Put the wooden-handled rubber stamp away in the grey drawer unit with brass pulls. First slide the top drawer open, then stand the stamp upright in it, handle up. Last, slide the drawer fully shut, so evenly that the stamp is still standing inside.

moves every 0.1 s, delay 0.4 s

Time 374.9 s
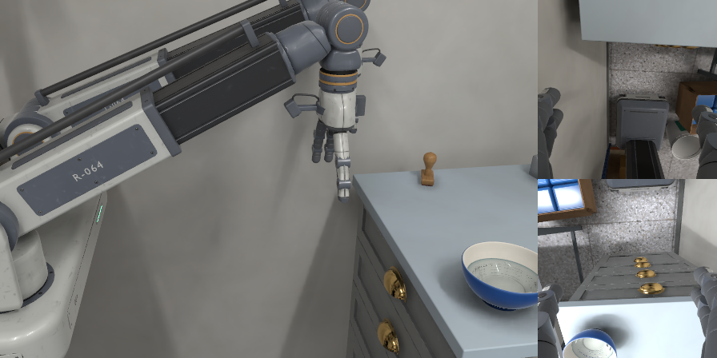C527 R533603457500600500486500599126t500425646i512574647m488574647e510552451 L546603531500600500513500401126t500575645i512426647m488426647e523550527

R499499500 L499498500
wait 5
L498498499
hold
hold
L498498500
hold
hold
R499500499 L499501500
R499505499e500507500 L499506500e500507500
R499512500e500514500 L499512500e501513499
R498519500e499520500 L499519499e500520500
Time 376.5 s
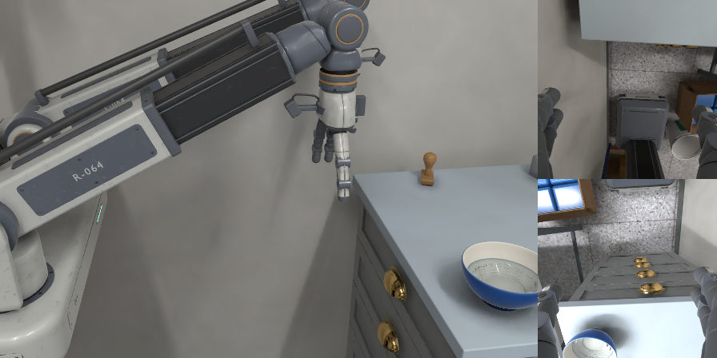C527 R533603457500600500486500599126t500425646i512574647m488574647e510552451 L546603530500600500513500401126t500575645i512426647m488426647e523550527

R498524500e499525500 L499523499e500524500
R499527500e499527500 L499526499e500527500
R499523500e500524500 L499523500e500524500
R499518500e500520500 L499518500e500520500
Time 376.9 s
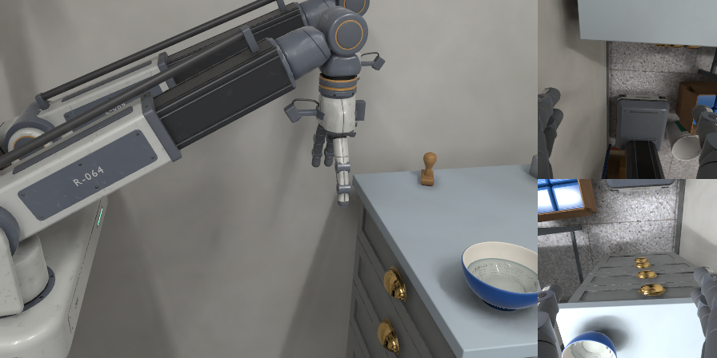C527 R533606457500600500486500599126t500425646i512574647m488574647e510555451 L546606531499600500513500401126t500575645i512426647m488426647e523553527

R499519500e500520500 L499519500e500521500
R499522500e500523500 L499522500e499523500
R499523499e500524500 L499523500e499524500
R499522499e500523500 L498521500e499523500
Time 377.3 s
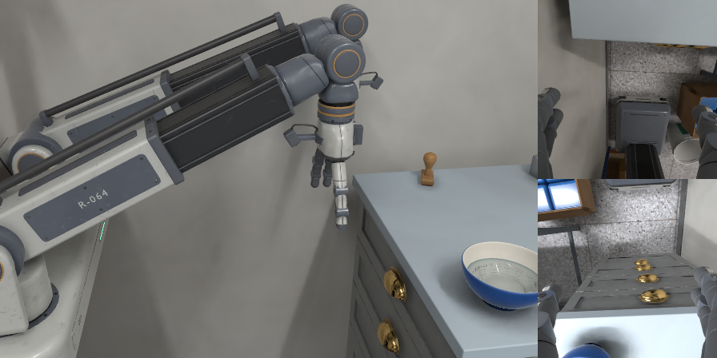C527 R533616457500600500486500599126t500425646i512574647m488574647e510565451 L546616530499600500513500401126t500575645i512426647m488426647e523564526

R499521500e500523500 L498521500e499523500
R499521500e500522500 L499521500e500523500
R499520500e500521500 L499520500e500522500
R499515500e500518500 L499515499e500518500
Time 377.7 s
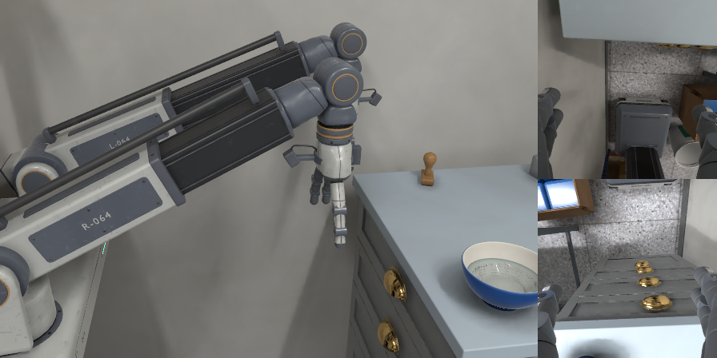C527 R533626457500600500486500599126t500425646i512574647m488574647e510574451 L546626530500600500513500401126t500575645i512426647m488426647e523573527

R499509500 L499509499
hold
L499499500
hold
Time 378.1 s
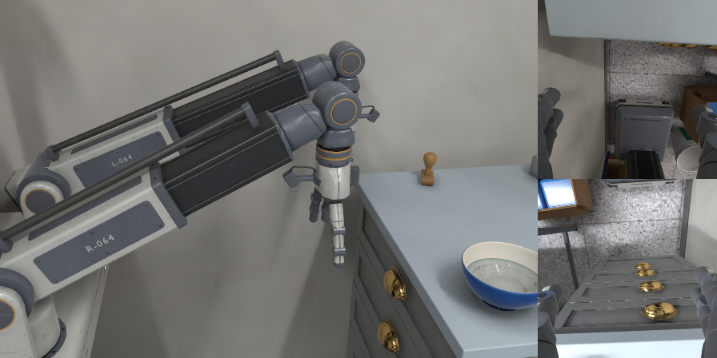C527 R533635457500600500486500599126t500425646i512574647m488574647e510584451 L546635531499600500513500401126t500575645i512426647m488426647e523582527

hold
hold
R499500501500501498500t500506500i500494500m500494500 L500499500500500499500t500493500i500507500m500507500
R500503503501503495500t500512500i500488500m500488500 L501499501500500498500t500488500i500512500m500512500
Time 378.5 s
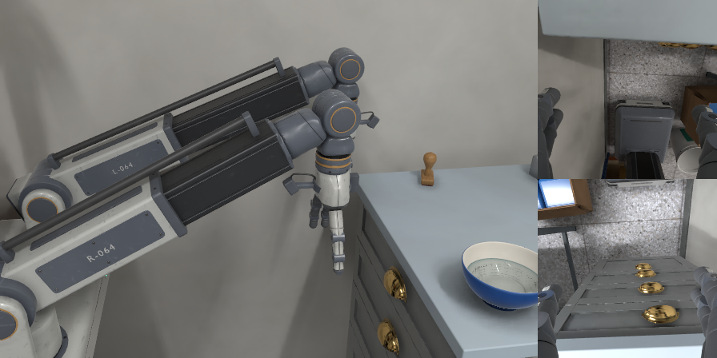C527 R533638457500600500486500599126t500425646i512574647m488574647e510586451 L546638530500600500513500401126t500575645i512426647m488426647e523585526

R502507506502505491500t500511500i500489500m500489500 L503498502501500496500t500489500i500512500m500512500
R503511508503507488500t500509499i500490499m500490499 L505498502501500494500t500491500i500511500m500511500
R504514511503510485500t500507500i500489500m500489500 L506498502501500493500t500493500i500511500m500511500
R505516512504511484500t500506500i500489500m500489500 L506498503501500492500t500494500i500511500m500511500
R506516513505511484500t500506500i500488500m500488500 L507498504501500492500t500494500i500511500m500511500
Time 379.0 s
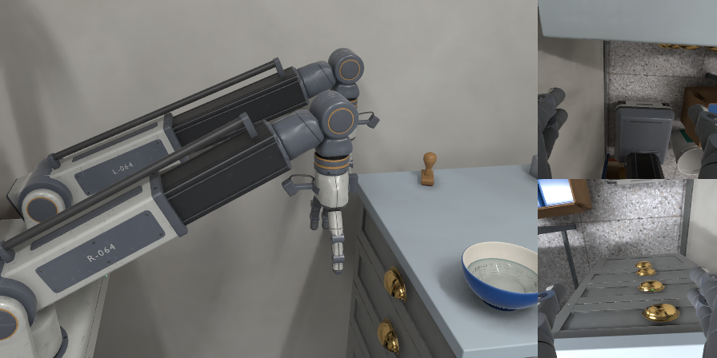C527 R533639458503600501488500599119t500431646i512567647m488567647e509587451 L546638531501600500513500401119t500569646i512433647m488433647e523585527

R506517513505512484500t500507500i500489500m500489500 L507497504501500492500t500494500i500511500m500511500
R506517513505513484500t500507500i500489500m500489500 L507497503501500492500t500493500i500511500m500511500
R507517513506513485500t500508500i500488500m500488500 L507497503501500491500t500492500i500511500m500511500
R507517514507513486500t500509500i500488500m500488500 L507497503501500492500t500491500i500505500m500505500
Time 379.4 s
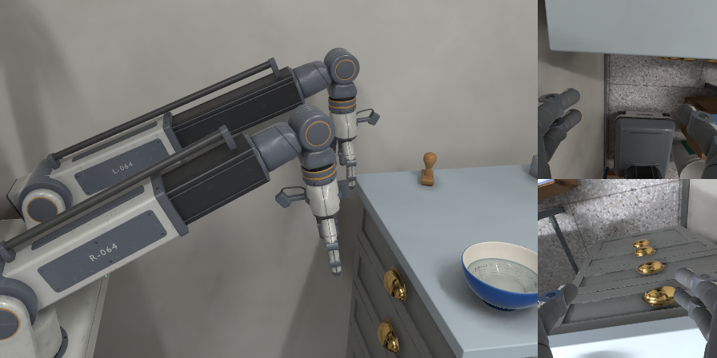C527 R536644462522597503501497600095t500442646i512554647m488554647e500594453 L549638532510600501513500401095t500558646i512447647m488447647e520585527

R507518514507513487500t500509500i500488500m500488500 L507496504501500492500t500491500i500505500m500505500
R507518514508514487500t500509500i500495500m500495500 L508496504501500492500t500491500
R508517514508514488500t500509500i500495500m500495500 L508497504501500492500t500501500i500501500m500501500
R507517514509514488500t500512500 L508497504501500492500t500498499i500504499m500504499
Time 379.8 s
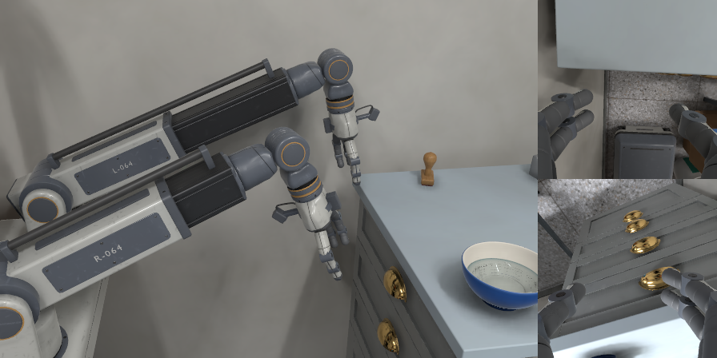C527 R539651467541591504515489598076t500449646i512542647m488542647e490604457 L552637533520598502513500401077t500552646i512458647m488458647e517586527

R507516514509514488500t500503499i500497499m500497499 L508497504501500492500t500497500i500501500m500501500
R507516512510514489500t500512497i500489497m500489497 L508497504501500492500t500496500
R508515513510514490500t500502500i500499500m500499500 L509497504501500492500t500499500
R507515512510515490500t500511498i500494499m500494499 L509497504501500491500t500495499i500504499m500504499
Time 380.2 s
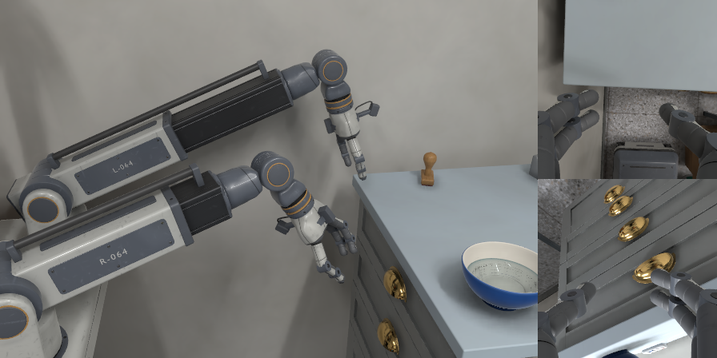C527 R543659473560580503532473591053t500461646i512531647m488531647e484616461 L557636535532595504513500401061t500541646i512464647m488464647e514587528

R507514512510515490500t500500501i500504501m500504501 L509497504502500491500t500498500i500499500m500499500
R507513511511514490500 L510496504502500492500i500499500m500499500
R507512510511514489500 L511496504501500492500
R506511510511514489500 L511496505501500492500
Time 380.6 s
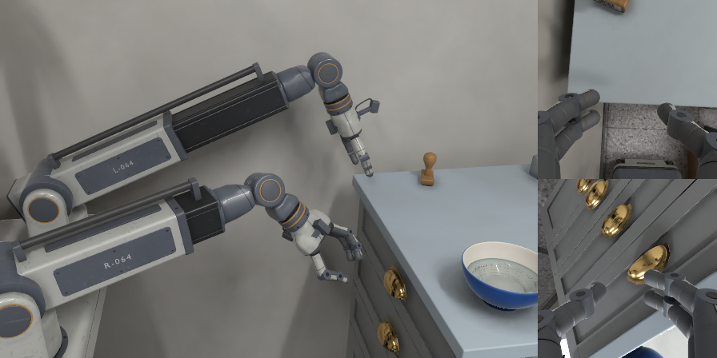C527 R547666479572570500544455578035t500471644i512524645m488524645e481626467 L561635537542591505513499401058t500539646i512465647m488465647e512588529

R505509509510514489500 L510496505501500492500
R505508508510514489500 L511496505501500492500
R505507507510514488500 L511496505501500492500
R504506507510513488500 L512496505501500492500
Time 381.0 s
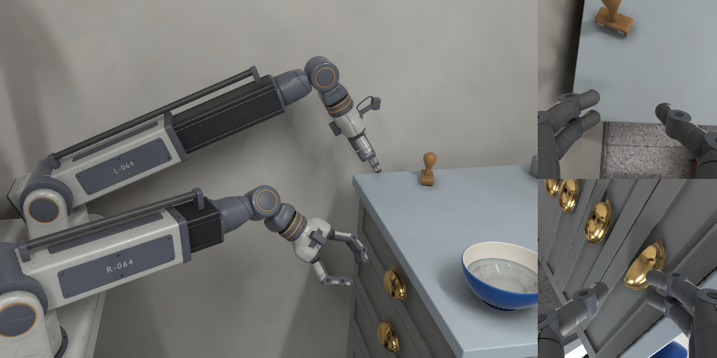C527 R550671483579561495550440563037t500472645i512526646m488526646e480636474 L565634538551586507513500401055t500537646i512465647m488465647e511591530

R503505506510512487500 L512496505501500491500
R503504505509512486500 L513496506501500491500
R503504504509512485500 L513496506501500492500
R503503504509510484500 L514496506501500492500
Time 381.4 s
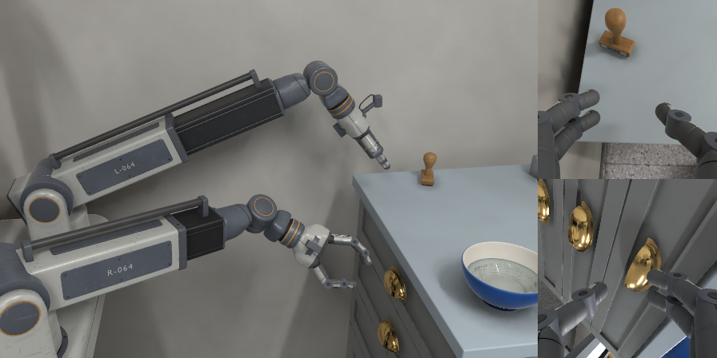C527 R553676487587547485549423540039t500472645i512527646m488527646e480645481 L571633541561579508513500401056t500537646i512465647m488465647e510593531

R502503503509509483500 L515496506502500492500
R502502503508508483500 L515495506502500492500
R501501503507507483500 L516495506501500492500
R501501502507506483500 L516495506501500492500
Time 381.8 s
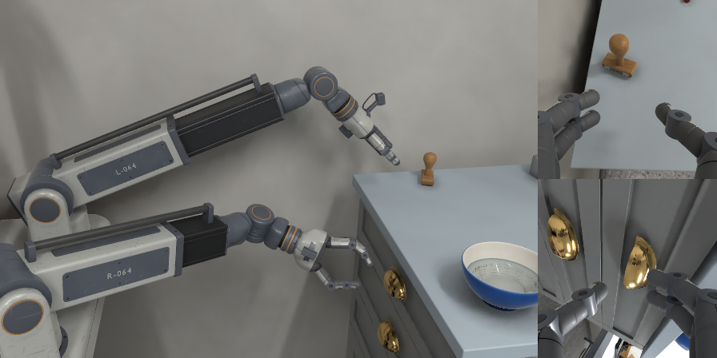C527 R555678489591535476541412524039t500471645i512527646m488527646e480654489 L576632543569572509513500401056t500537646i512465647m488465647e511596533

R501501501507504484500 L515496506501500493500
R501500500505503488500 L510496505501500495500
R500499500503502493500 L506497503500500497500
R499499500501501497500 L502498501500500498500
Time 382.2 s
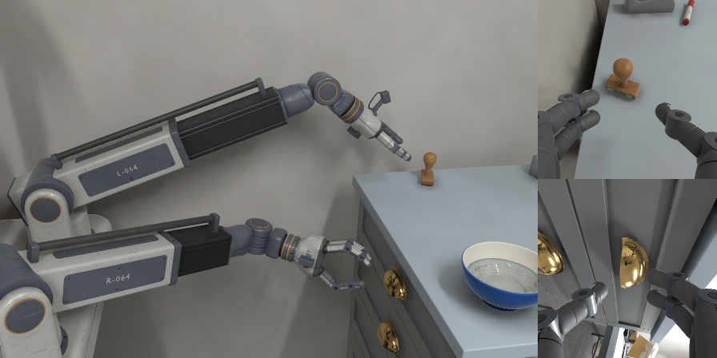C527 R556679490593514466518402508039t500471645i512527646m488527646e481664494 L584631546577562510513500401056t500537646i512465647m488465647e513599534

hold
hold
hold
hold
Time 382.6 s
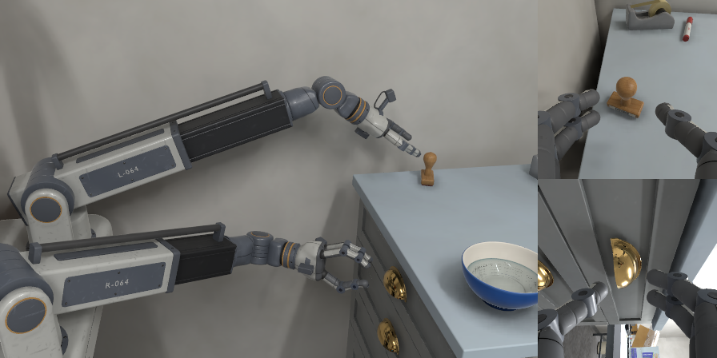C527 R557679490593501463501400501039t500471645i512527646m488527646e482671497 L589629548582557511513500401056t500537646i512465647m488465647e516601536

R499498499
R499497499
hold
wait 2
R502499497 L502500500t500495500i500505500m500505500
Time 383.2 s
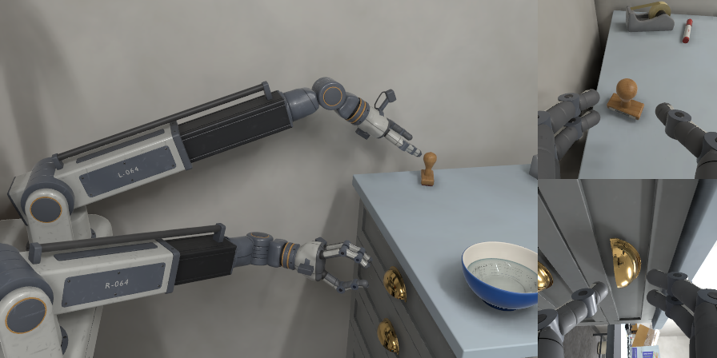C527 R556679490593500462500400500039t500471645i512527646m488527646e482671497 L589630549582556511513500401056t500537646i512465647m488465647e516601536

R505499495 L506503501
R511499492 L512508502t500495500i500505500m500505500
R515498489 L516511503t500496499
R517498488 L517511503t500499500i500501500m500501500
R516499490 L515510502t500499500i500501500m500501500
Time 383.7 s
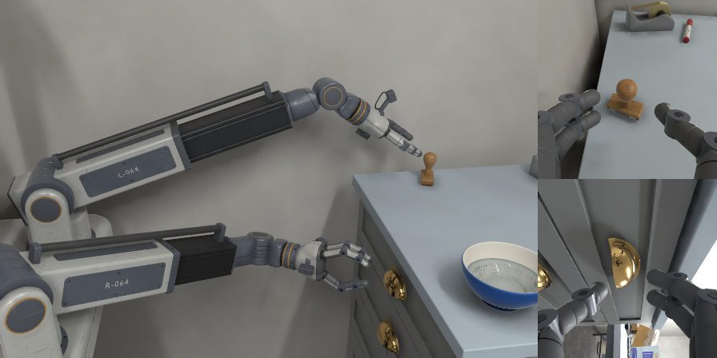C527 R557679490593500462500400500039t500471645i512527646m488527646e483671497 L590630549582556511513500401052t500535646i512466647m488466647e516602536

R514499492 L513508501
R511499494 L511507501
R507498496 L508504501
R504498498 L504502500
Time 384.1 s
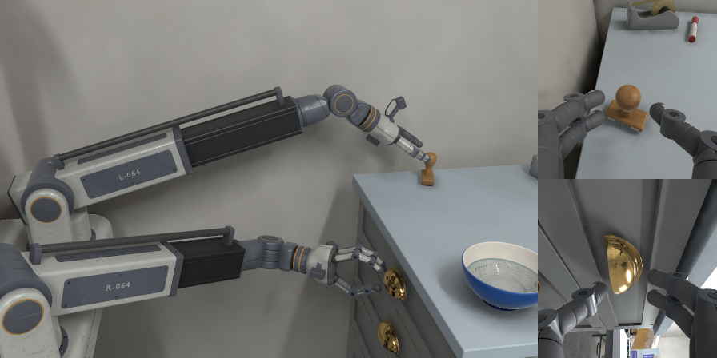C527 R563679486593500462500400500039t500471645i512527646m488527646e488671494 L596635550582556511513500401045t500531645i512470647m488470647e522605537

R501498499
hold
L499498500
hold
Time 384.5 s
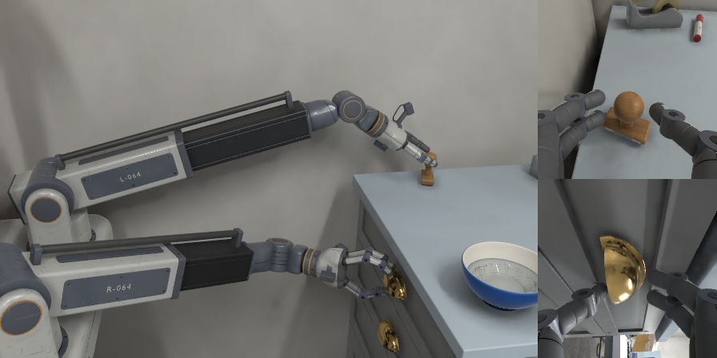C527 R568679484593500462500400500039t500471645i512527646m488527646e492671492 L601638551582556511513500401044t500531646i512470647m488470647e527608538

Rt500504500i500497500m500497500 Lt500496500i500504500m500504500
Ri500496500m500496500 Lt500495500i500505500m500505500
Rt500505500i500496500m500496500 Lt500495500i500505500m500505500
Rt500504500i500496500m500496500 Lt500495500i500505500m500505500
Rt500502500i500496500m500496500 Lt500495500i500505500m500505500
Rt500499500i500496500m500496500 Lt500495500i500505500m500505500
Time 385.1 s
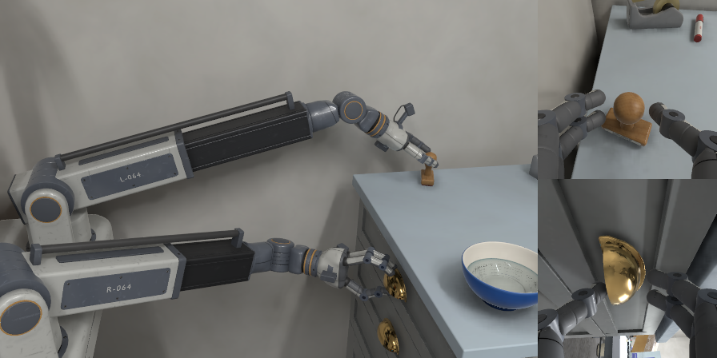C527 R568679484593500462500400500038t500472645i512527646m488527646e493671492 L601638551582556511513500401042t500530646i512471647m488471647e527608538

Ri500496500m500501500 Lt500495500i500505500m500505500
Ri500496500 Lt500499500i500501500m500505500
Ri500496500 Lm500505500
Ri500496500 Lt500495498i500504499m500503499
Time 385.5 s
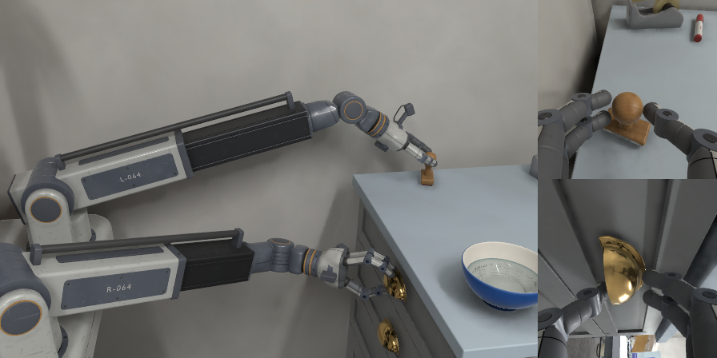C527 R568679484593500462500400500029t500476646i512522646m488523646e493671492 L601638551582556511513500401030t500524646i512477647m488477647e527608538

Ri500496500 Lt500489497i500508498m500505498
Rt500501500i500499500m500499500
Rt500510497i500494498m500493498 Lt500490497
Rt500515495i500491496m500489497 Li500508498m500507498
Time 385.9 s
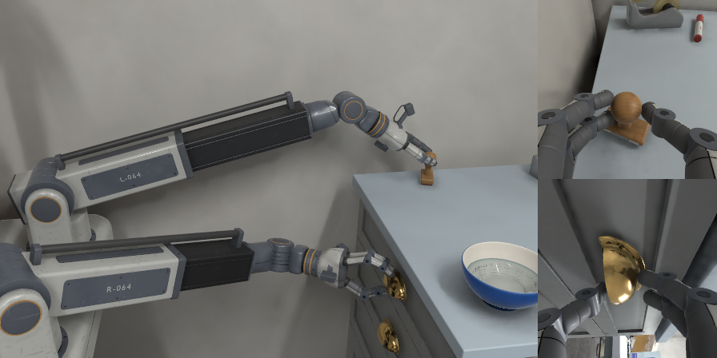C527 R568679484593500462500400500029t500475646i512517646m488524647e492671492 L601638551582556511513500401026t500522646i512479647m488481647e527608538

Ri500490496
R497499499t500515495i500489496m500489497 L499496499i500509497
R494499499t500517494i500487495m500486496 L499493499t500490496
R487498498t500520492i500485494m500484495 L499488499m500507497
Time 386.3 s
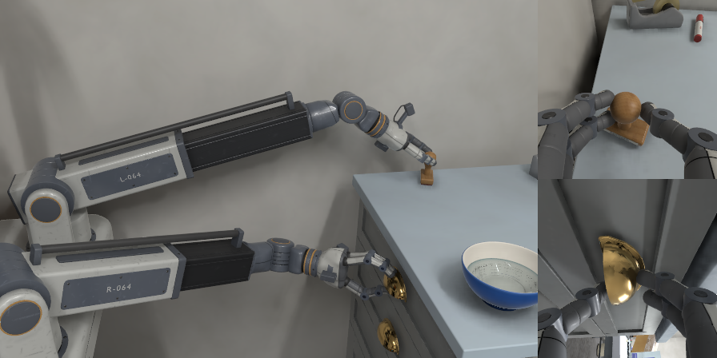C527 R568679484593500462500400500026t500476645i512516647m488523646e493671492 L601638551582556511513500401023t500520646i512479647m488481647e527608538

R479498497t500522490i500482492m500482493 L497485499m500508497
R467498495500501500500t500526488i500480491m500480493 L491484495500499500500
R457498494500502500500t500527487i500479490m500479492 L482485490500498500500t500489496
R452499494500503500500i500480491 L470490483500497500500
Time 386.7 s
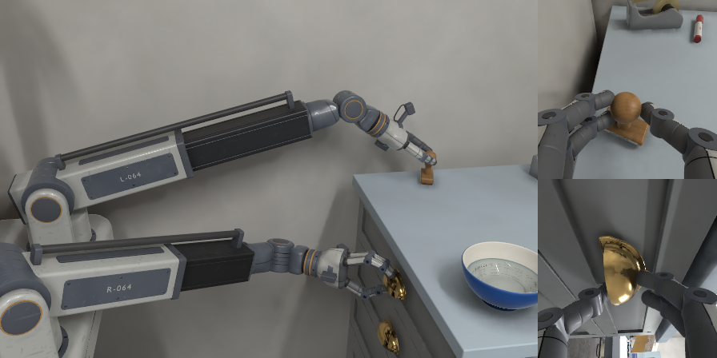C527 R568679484593500462500400500023t500478645i512515646m488522646e492671492 L601637551582556511513500401023t500520646i512480647m488481647e527608538

R452499494500504501500i500481491 L460497478500497500500i500509497
R452499494500505501500 L453500474500496500500t500488496
R452499494500505501500 L451500473500495500500
R452499494500505501500 L451500472500495500500t500487496i500510497m500509497
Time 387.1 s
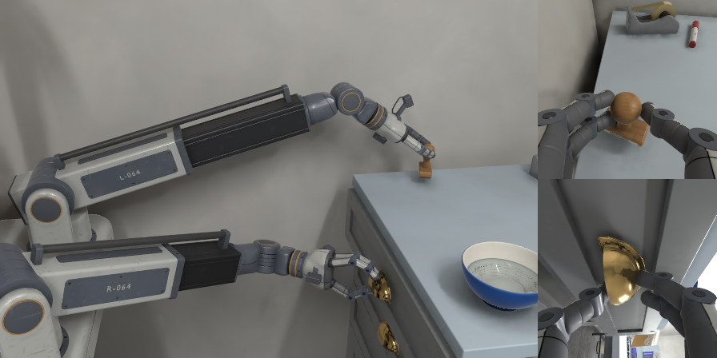C527 R558679482592499461499400500022t500479645i512514646m488521646e483671490 L598632549582556512514500401023t500520645i512480647m488481646e524603536

R452499494501505501500 L451500472500496500500
R452499494501505501500 L450500472500496500500
R452499494500504501500t500525488i500483492 L451500473500496500500
R454499495500504501500 L454500474500496500500
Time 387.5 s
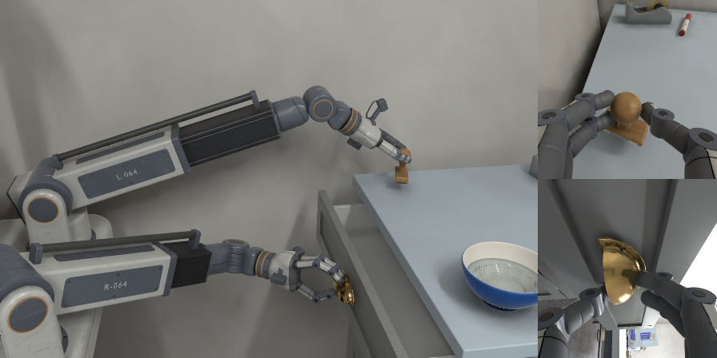C527 R539679480590499456499400501021t500479644i512514645m488521646e468671490 L580632539581556516520500402023t500520645i512480647m488481646e507604525

R458499496500504501500 L458500477500496500500
R469499497500504501500 L469500483500497500500
R480499498 L481500489
R490499500i500485494m500479492 L492500495500499501500
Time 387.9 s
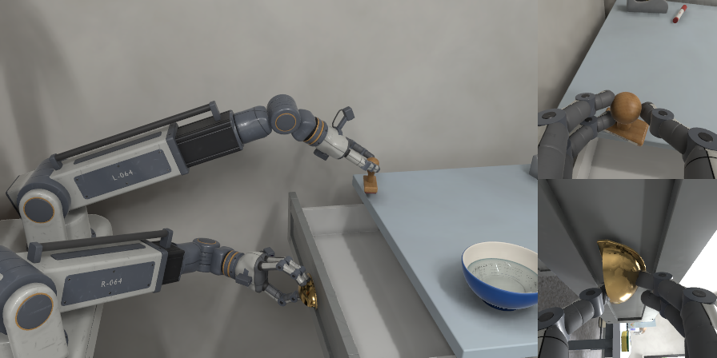C527 R520679477587499451499400500020t500480644i512513645m488521646e453670489 L560633528580556521526500403023t500520646i512480647m488481646e487606513

L497499498
hold
hold
L499503500
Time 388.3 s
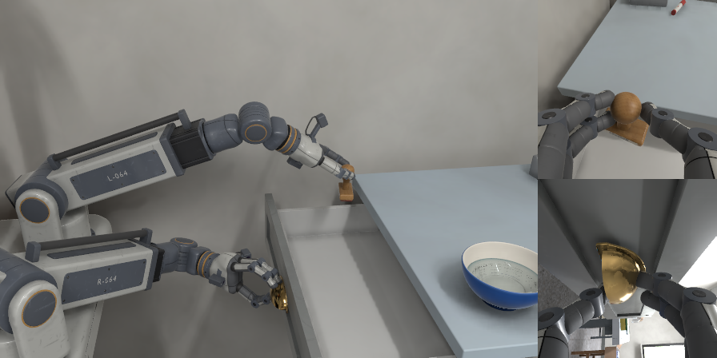C527 R508679475585499447499400501019t500480644i512512644m488521646e443670488 L547633521580555525530500405023t500520646i512480647m488481646e475607506

L499509500
L499520500
L499529500
L500536500
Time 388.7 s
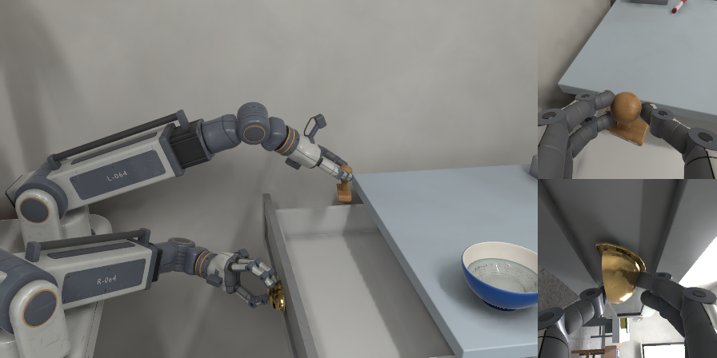C527 R507679475585499447499400501019t500480644i512512644m488521646e443669488 L546633520579556525530500405023t500520646i512480647m488481646e475607505

L501538500
L505536501
L510534501
L515531502
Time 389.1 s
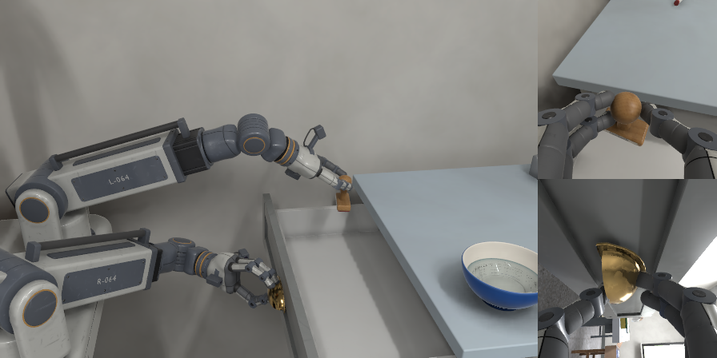C527 R507679475585499447499400501019t500480644i512512644m488521646e443669488 L546641520579556525530500405023t500520646i512480647m488481646e474613505

Ri500486495m500478491 L517529502
L516525502
L513522502
L508516501
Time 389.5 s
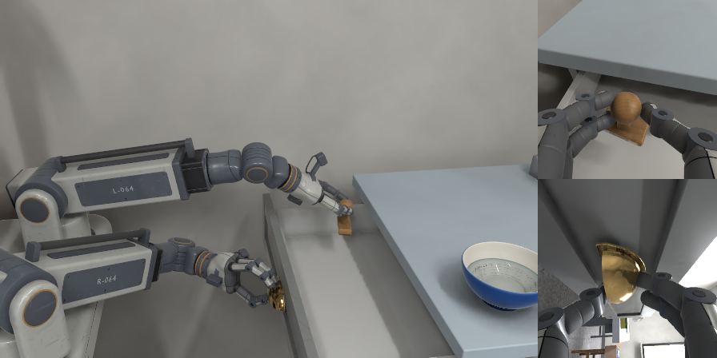C527 R507679475585499447499400501020t500480644i512512644m488521646e443669488 L549657521579556525530500405023t500520646i512480647m488481646e476626506

L503512501
L500508500
L499506500
L499503499
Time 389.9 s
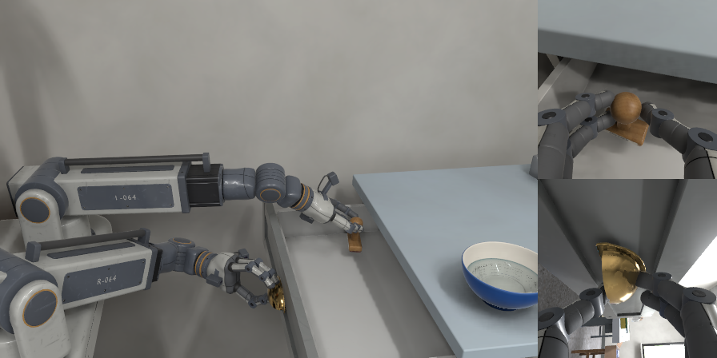C527 R507679475585499447499400501020t500480644i512512644m488521646e443669488 L555668522579556525530500405023t500520646i512480647m488481646e482634506

L500502500
hold
L499500500
hold
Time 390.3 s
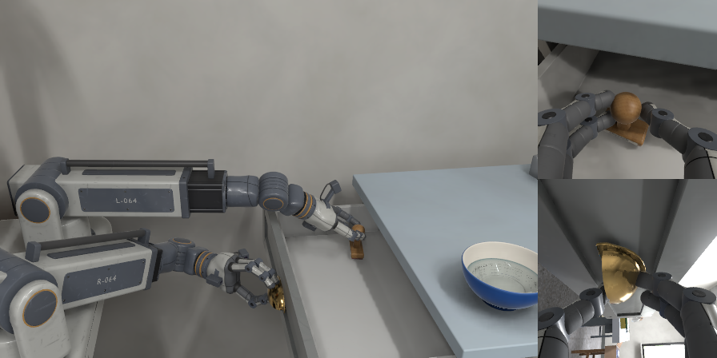C527 R507679475585499447499400501020t500480644i512512644m488521646e443669488 L556673522579556525530500405023t500520646i512480647m488481646e483638506

hold
Lt500491497i500508498m500506498
L500499500t500497499i500503499m500502499
Lt500501500i500499500m500499500
Lt500502500i500498500m500498500
Ri500487496m500477490 Lt500503500i500497500m500497500
L499498500t500504500i500496500m500496500
L497494500t500510500i500490500m500490500
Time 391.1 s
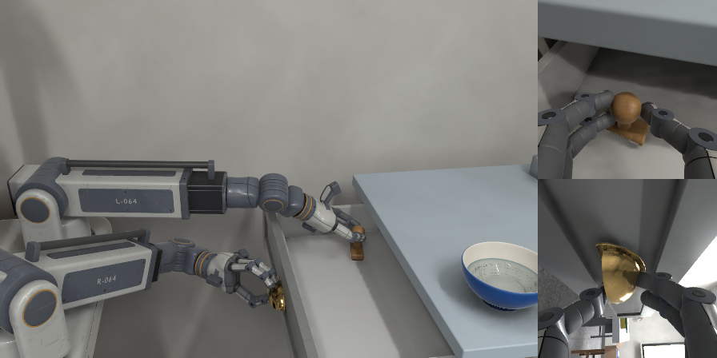C527 R507679475585499447499400501019t500480644i512512644m488521646e443670488 L556673522579556525530500405024t500520646i512479647m488481646e483638506

L494488499i500493500
L489479498
L485471497
L481464497
L480460498
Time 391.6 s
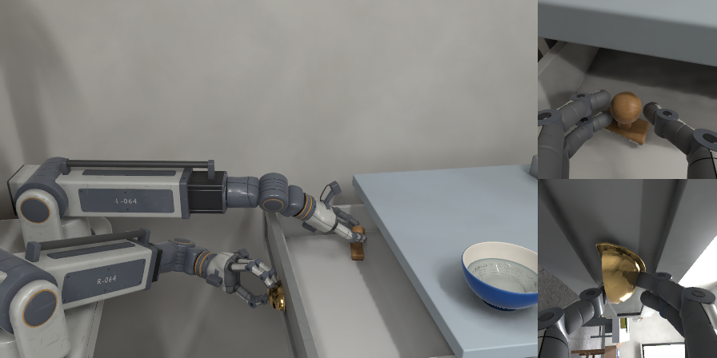C527 R507679475585499447499400501019t500480644i512512645m488521645e443670488 L556672522579556525530500405035t500526646i512474647m488476647e483638506

L481456498
L483453498
L485451498
L488454498
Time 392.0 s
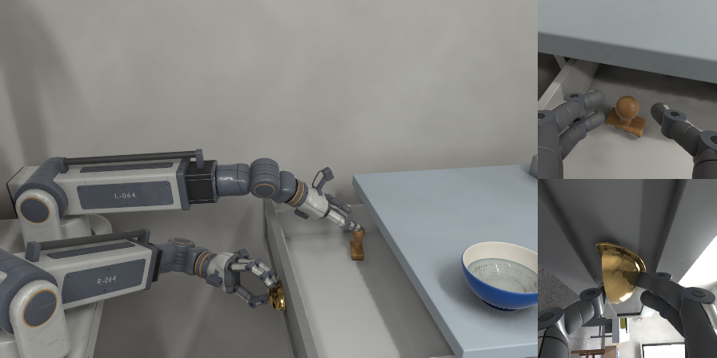C527 R507679475585499447499400501019t500480644i512512645m488520645e443670488 L551662521579556525530500405046t500532646i512469647m488469647e478630506

L491465498
L494477499
L497489500
hold
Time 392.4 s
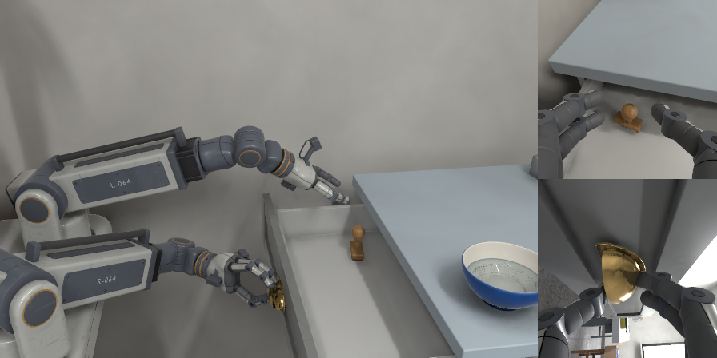C527 R507679475585499447499400501019t500480644i512512645m488520645e443670488 L544643520579556525530500405047t500533646i512469647m488469647e471615505

hold
hold
hold
R503499501
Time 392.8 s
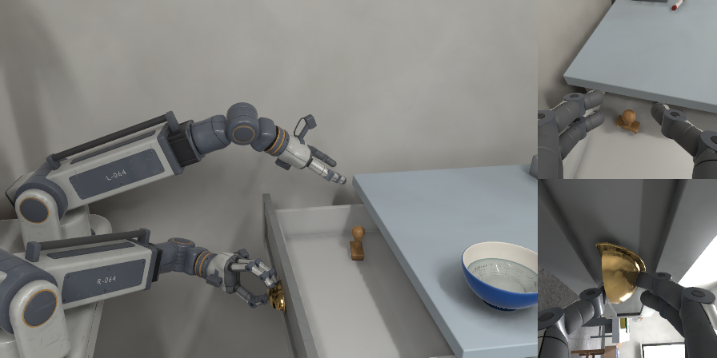C527 R507679475585499447499400501019t500480644i512512645m488520645e443670488 L541633520579556525530500405047t500533646i512469647m488469647e470607505

R507499502
R516500503t500525488i500489497
R526500504
R536499506
R542499506 L500499499
R545499507
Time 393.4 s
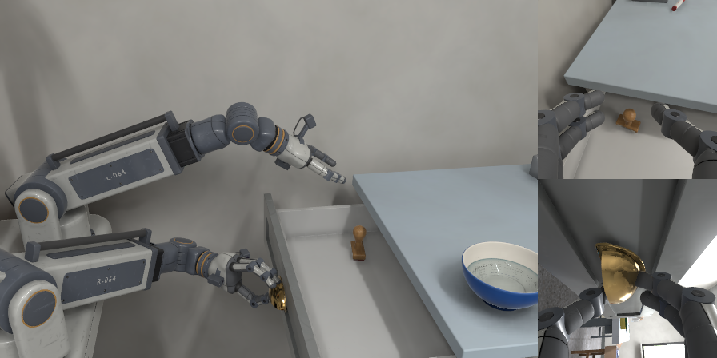C527 R508679475585499447499400501019t500480644i512512644m488520645e444670489 L541633520579556525530500405047t500533646i512469647m488469647e470607505

R546499507
R547499507 L500499500
R547499507
R546499507
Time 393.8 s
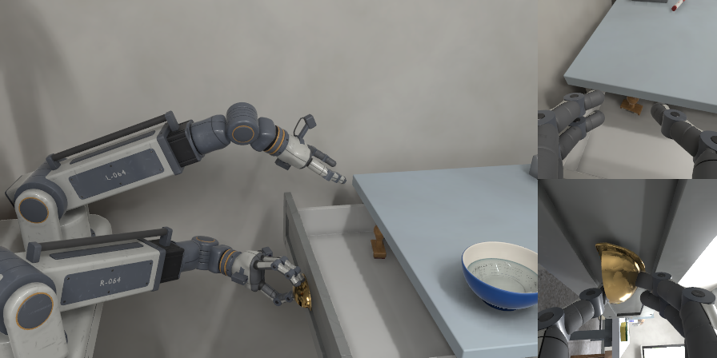C527 R522679477585499447499400501019t500480644i512512644m488520645e454670491 L541633520579556525530500405047t500533646i512469647m488469647e470607505

R545499507
R544499507
R542499506
R536499506
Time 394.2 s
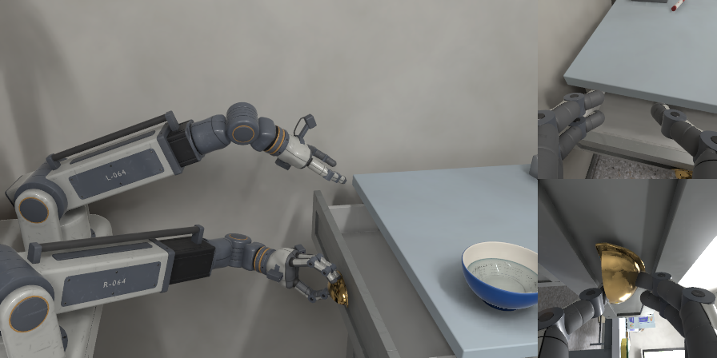C527 R541679480585499447499400501019t500480644i512512644m488520645e471671495 L541633520579556525530500405047t500533646i512469647m488469647e470607505

R530499505
R523499504
R517499503
R511499502
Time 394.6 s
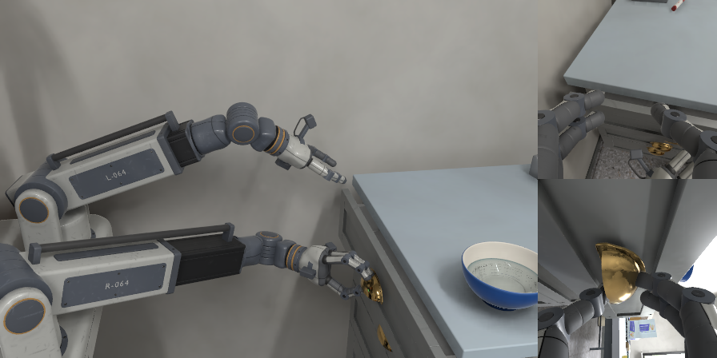C527 R558679482585499447499400501019t500480644i512512645m488520645e487672499 L541633520579556525530500405047t500533646i512469647m488469647e470607505

R507498502
R502498501
R502499501
hold
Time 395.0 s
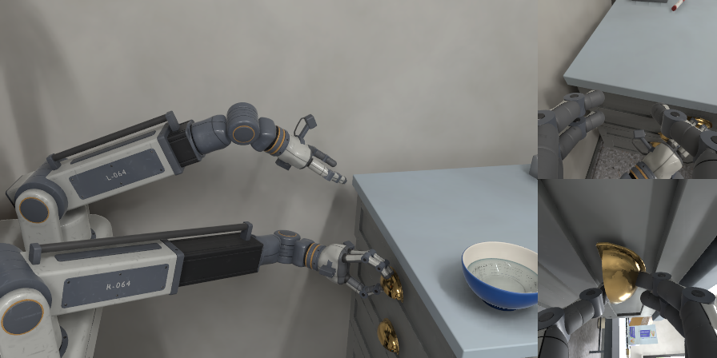C527 R568679484585499447499400501020t500480644i512512645m488521645e497672501 L541633520579556525530500405047t500533646i512469647m488469647e470607505

hold
R500499501t500513495i500495499m500488496
R499499501t500499500i500499500m500499500
R498499501t500499500i500501500m500501500
R497499500t500498500i500503500m500502500
Rt500497500i500504500m500503500
Rt500493500i500512500m500507500
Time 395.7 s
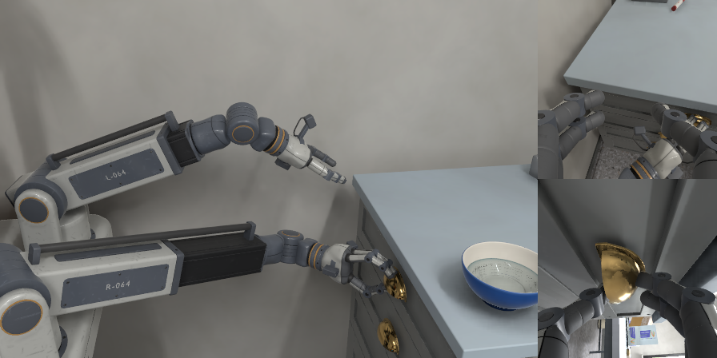C527 R569679484585499447499400500020t500480644i512512645m488521645e499673501 L541633520579556525530500405047t500533646i512469647m488469647e470607505

R498499500t500492501i500515501m500507501
R498499500t500496500i500512501m500504500
R496499501t500499500i500506501m500501500
R493499504
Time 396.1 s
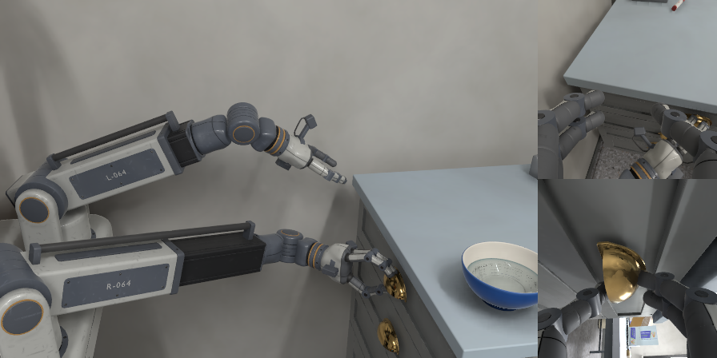C527 R569679484585500447500400500026t500476645i512516645m488524646e498672501 L541633520579556525530500405047t500533646i512469647m488469647e470607505

R487499508
R481499511
R476499513
R475499515
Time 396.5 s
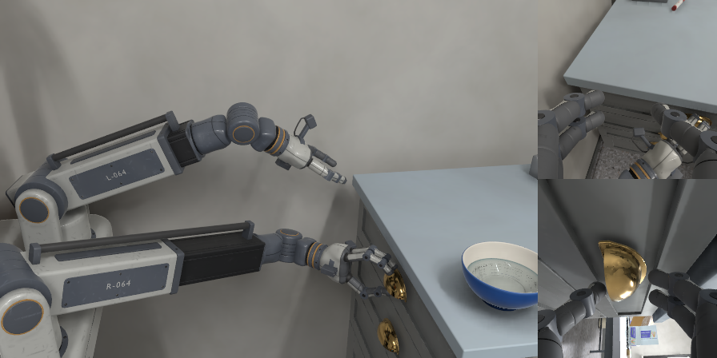C527 R568679484585500447500400500042t500470645i512529646m488529646e498672501 L541633520579556525530500405047t500533646i512469647m488469647e470607505

R476499515
R478499513
R484499509
R490499506
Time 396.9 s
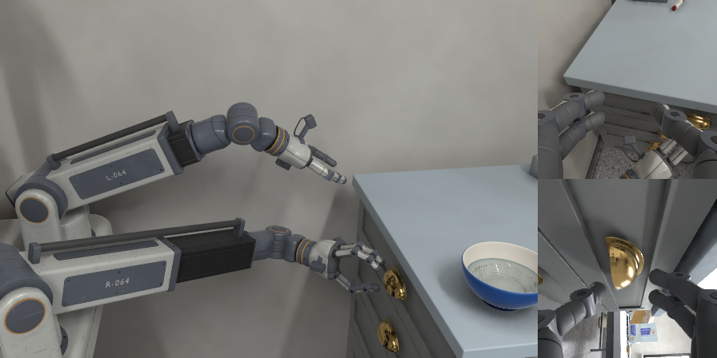C527 R561679488585500447500400500042t500470645i512529646m488529646e492672505 L541633520579556525530500405047t500533646i512469647m488469647e470607505

hold
hold
hold
hold
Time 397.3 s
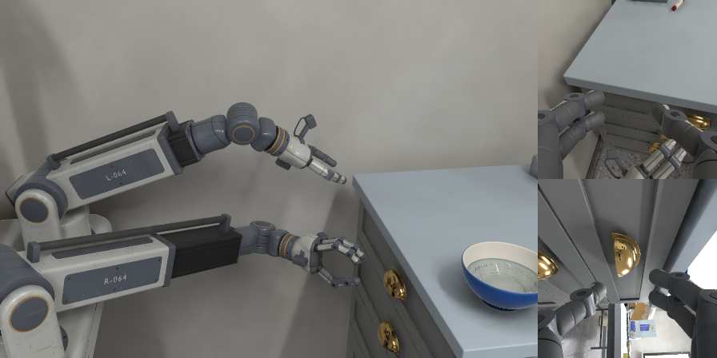C527 R552679494585500447500400500042t500470645i512529646m488529646e484672509 L541633520579556525530500405047t500533646i512469647m488469647e470607505

hold
hold
hold
hold
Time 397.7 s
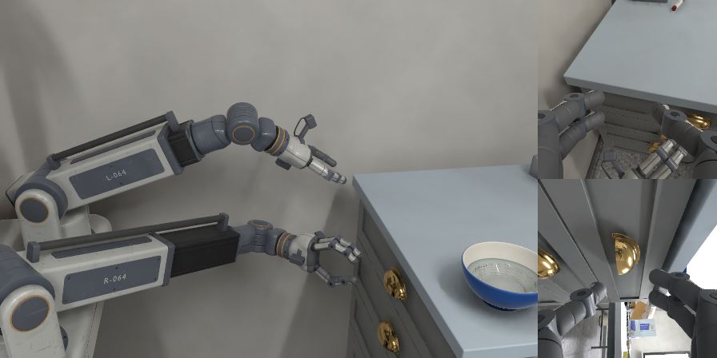C527 R551680495585500447500400500042t500470645i512529646m488529646e483672510 L541633520579556525530500405047t500533646i512469647m488469647e470607505

hold
hold
hold
hold
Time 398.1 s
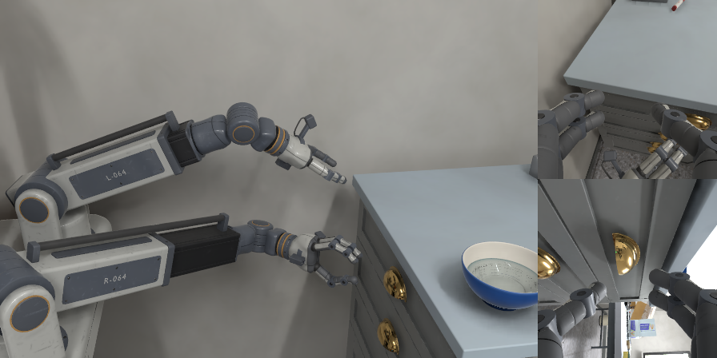C527 R551680495585500447500400500042t500470645i512529646m488529646e483672510 L541633520579556525530500405047t500533646i512469647m488469647e470607505

hold
hold
hold
hold
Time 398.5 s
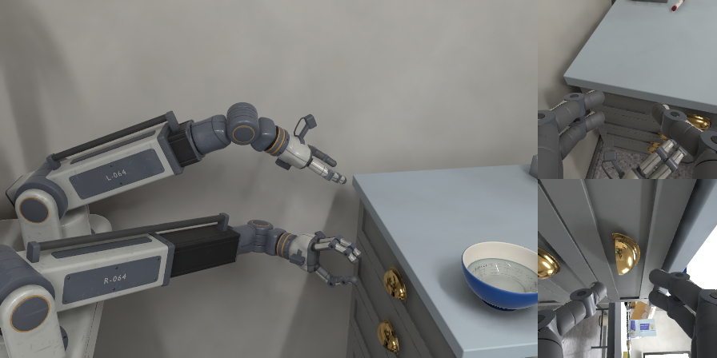C527 R551680495585500447500400500042t500470645i512529646m488529646e483672510 L541633520579556525530500405047t500533646i512469647m488469647e470607505

done
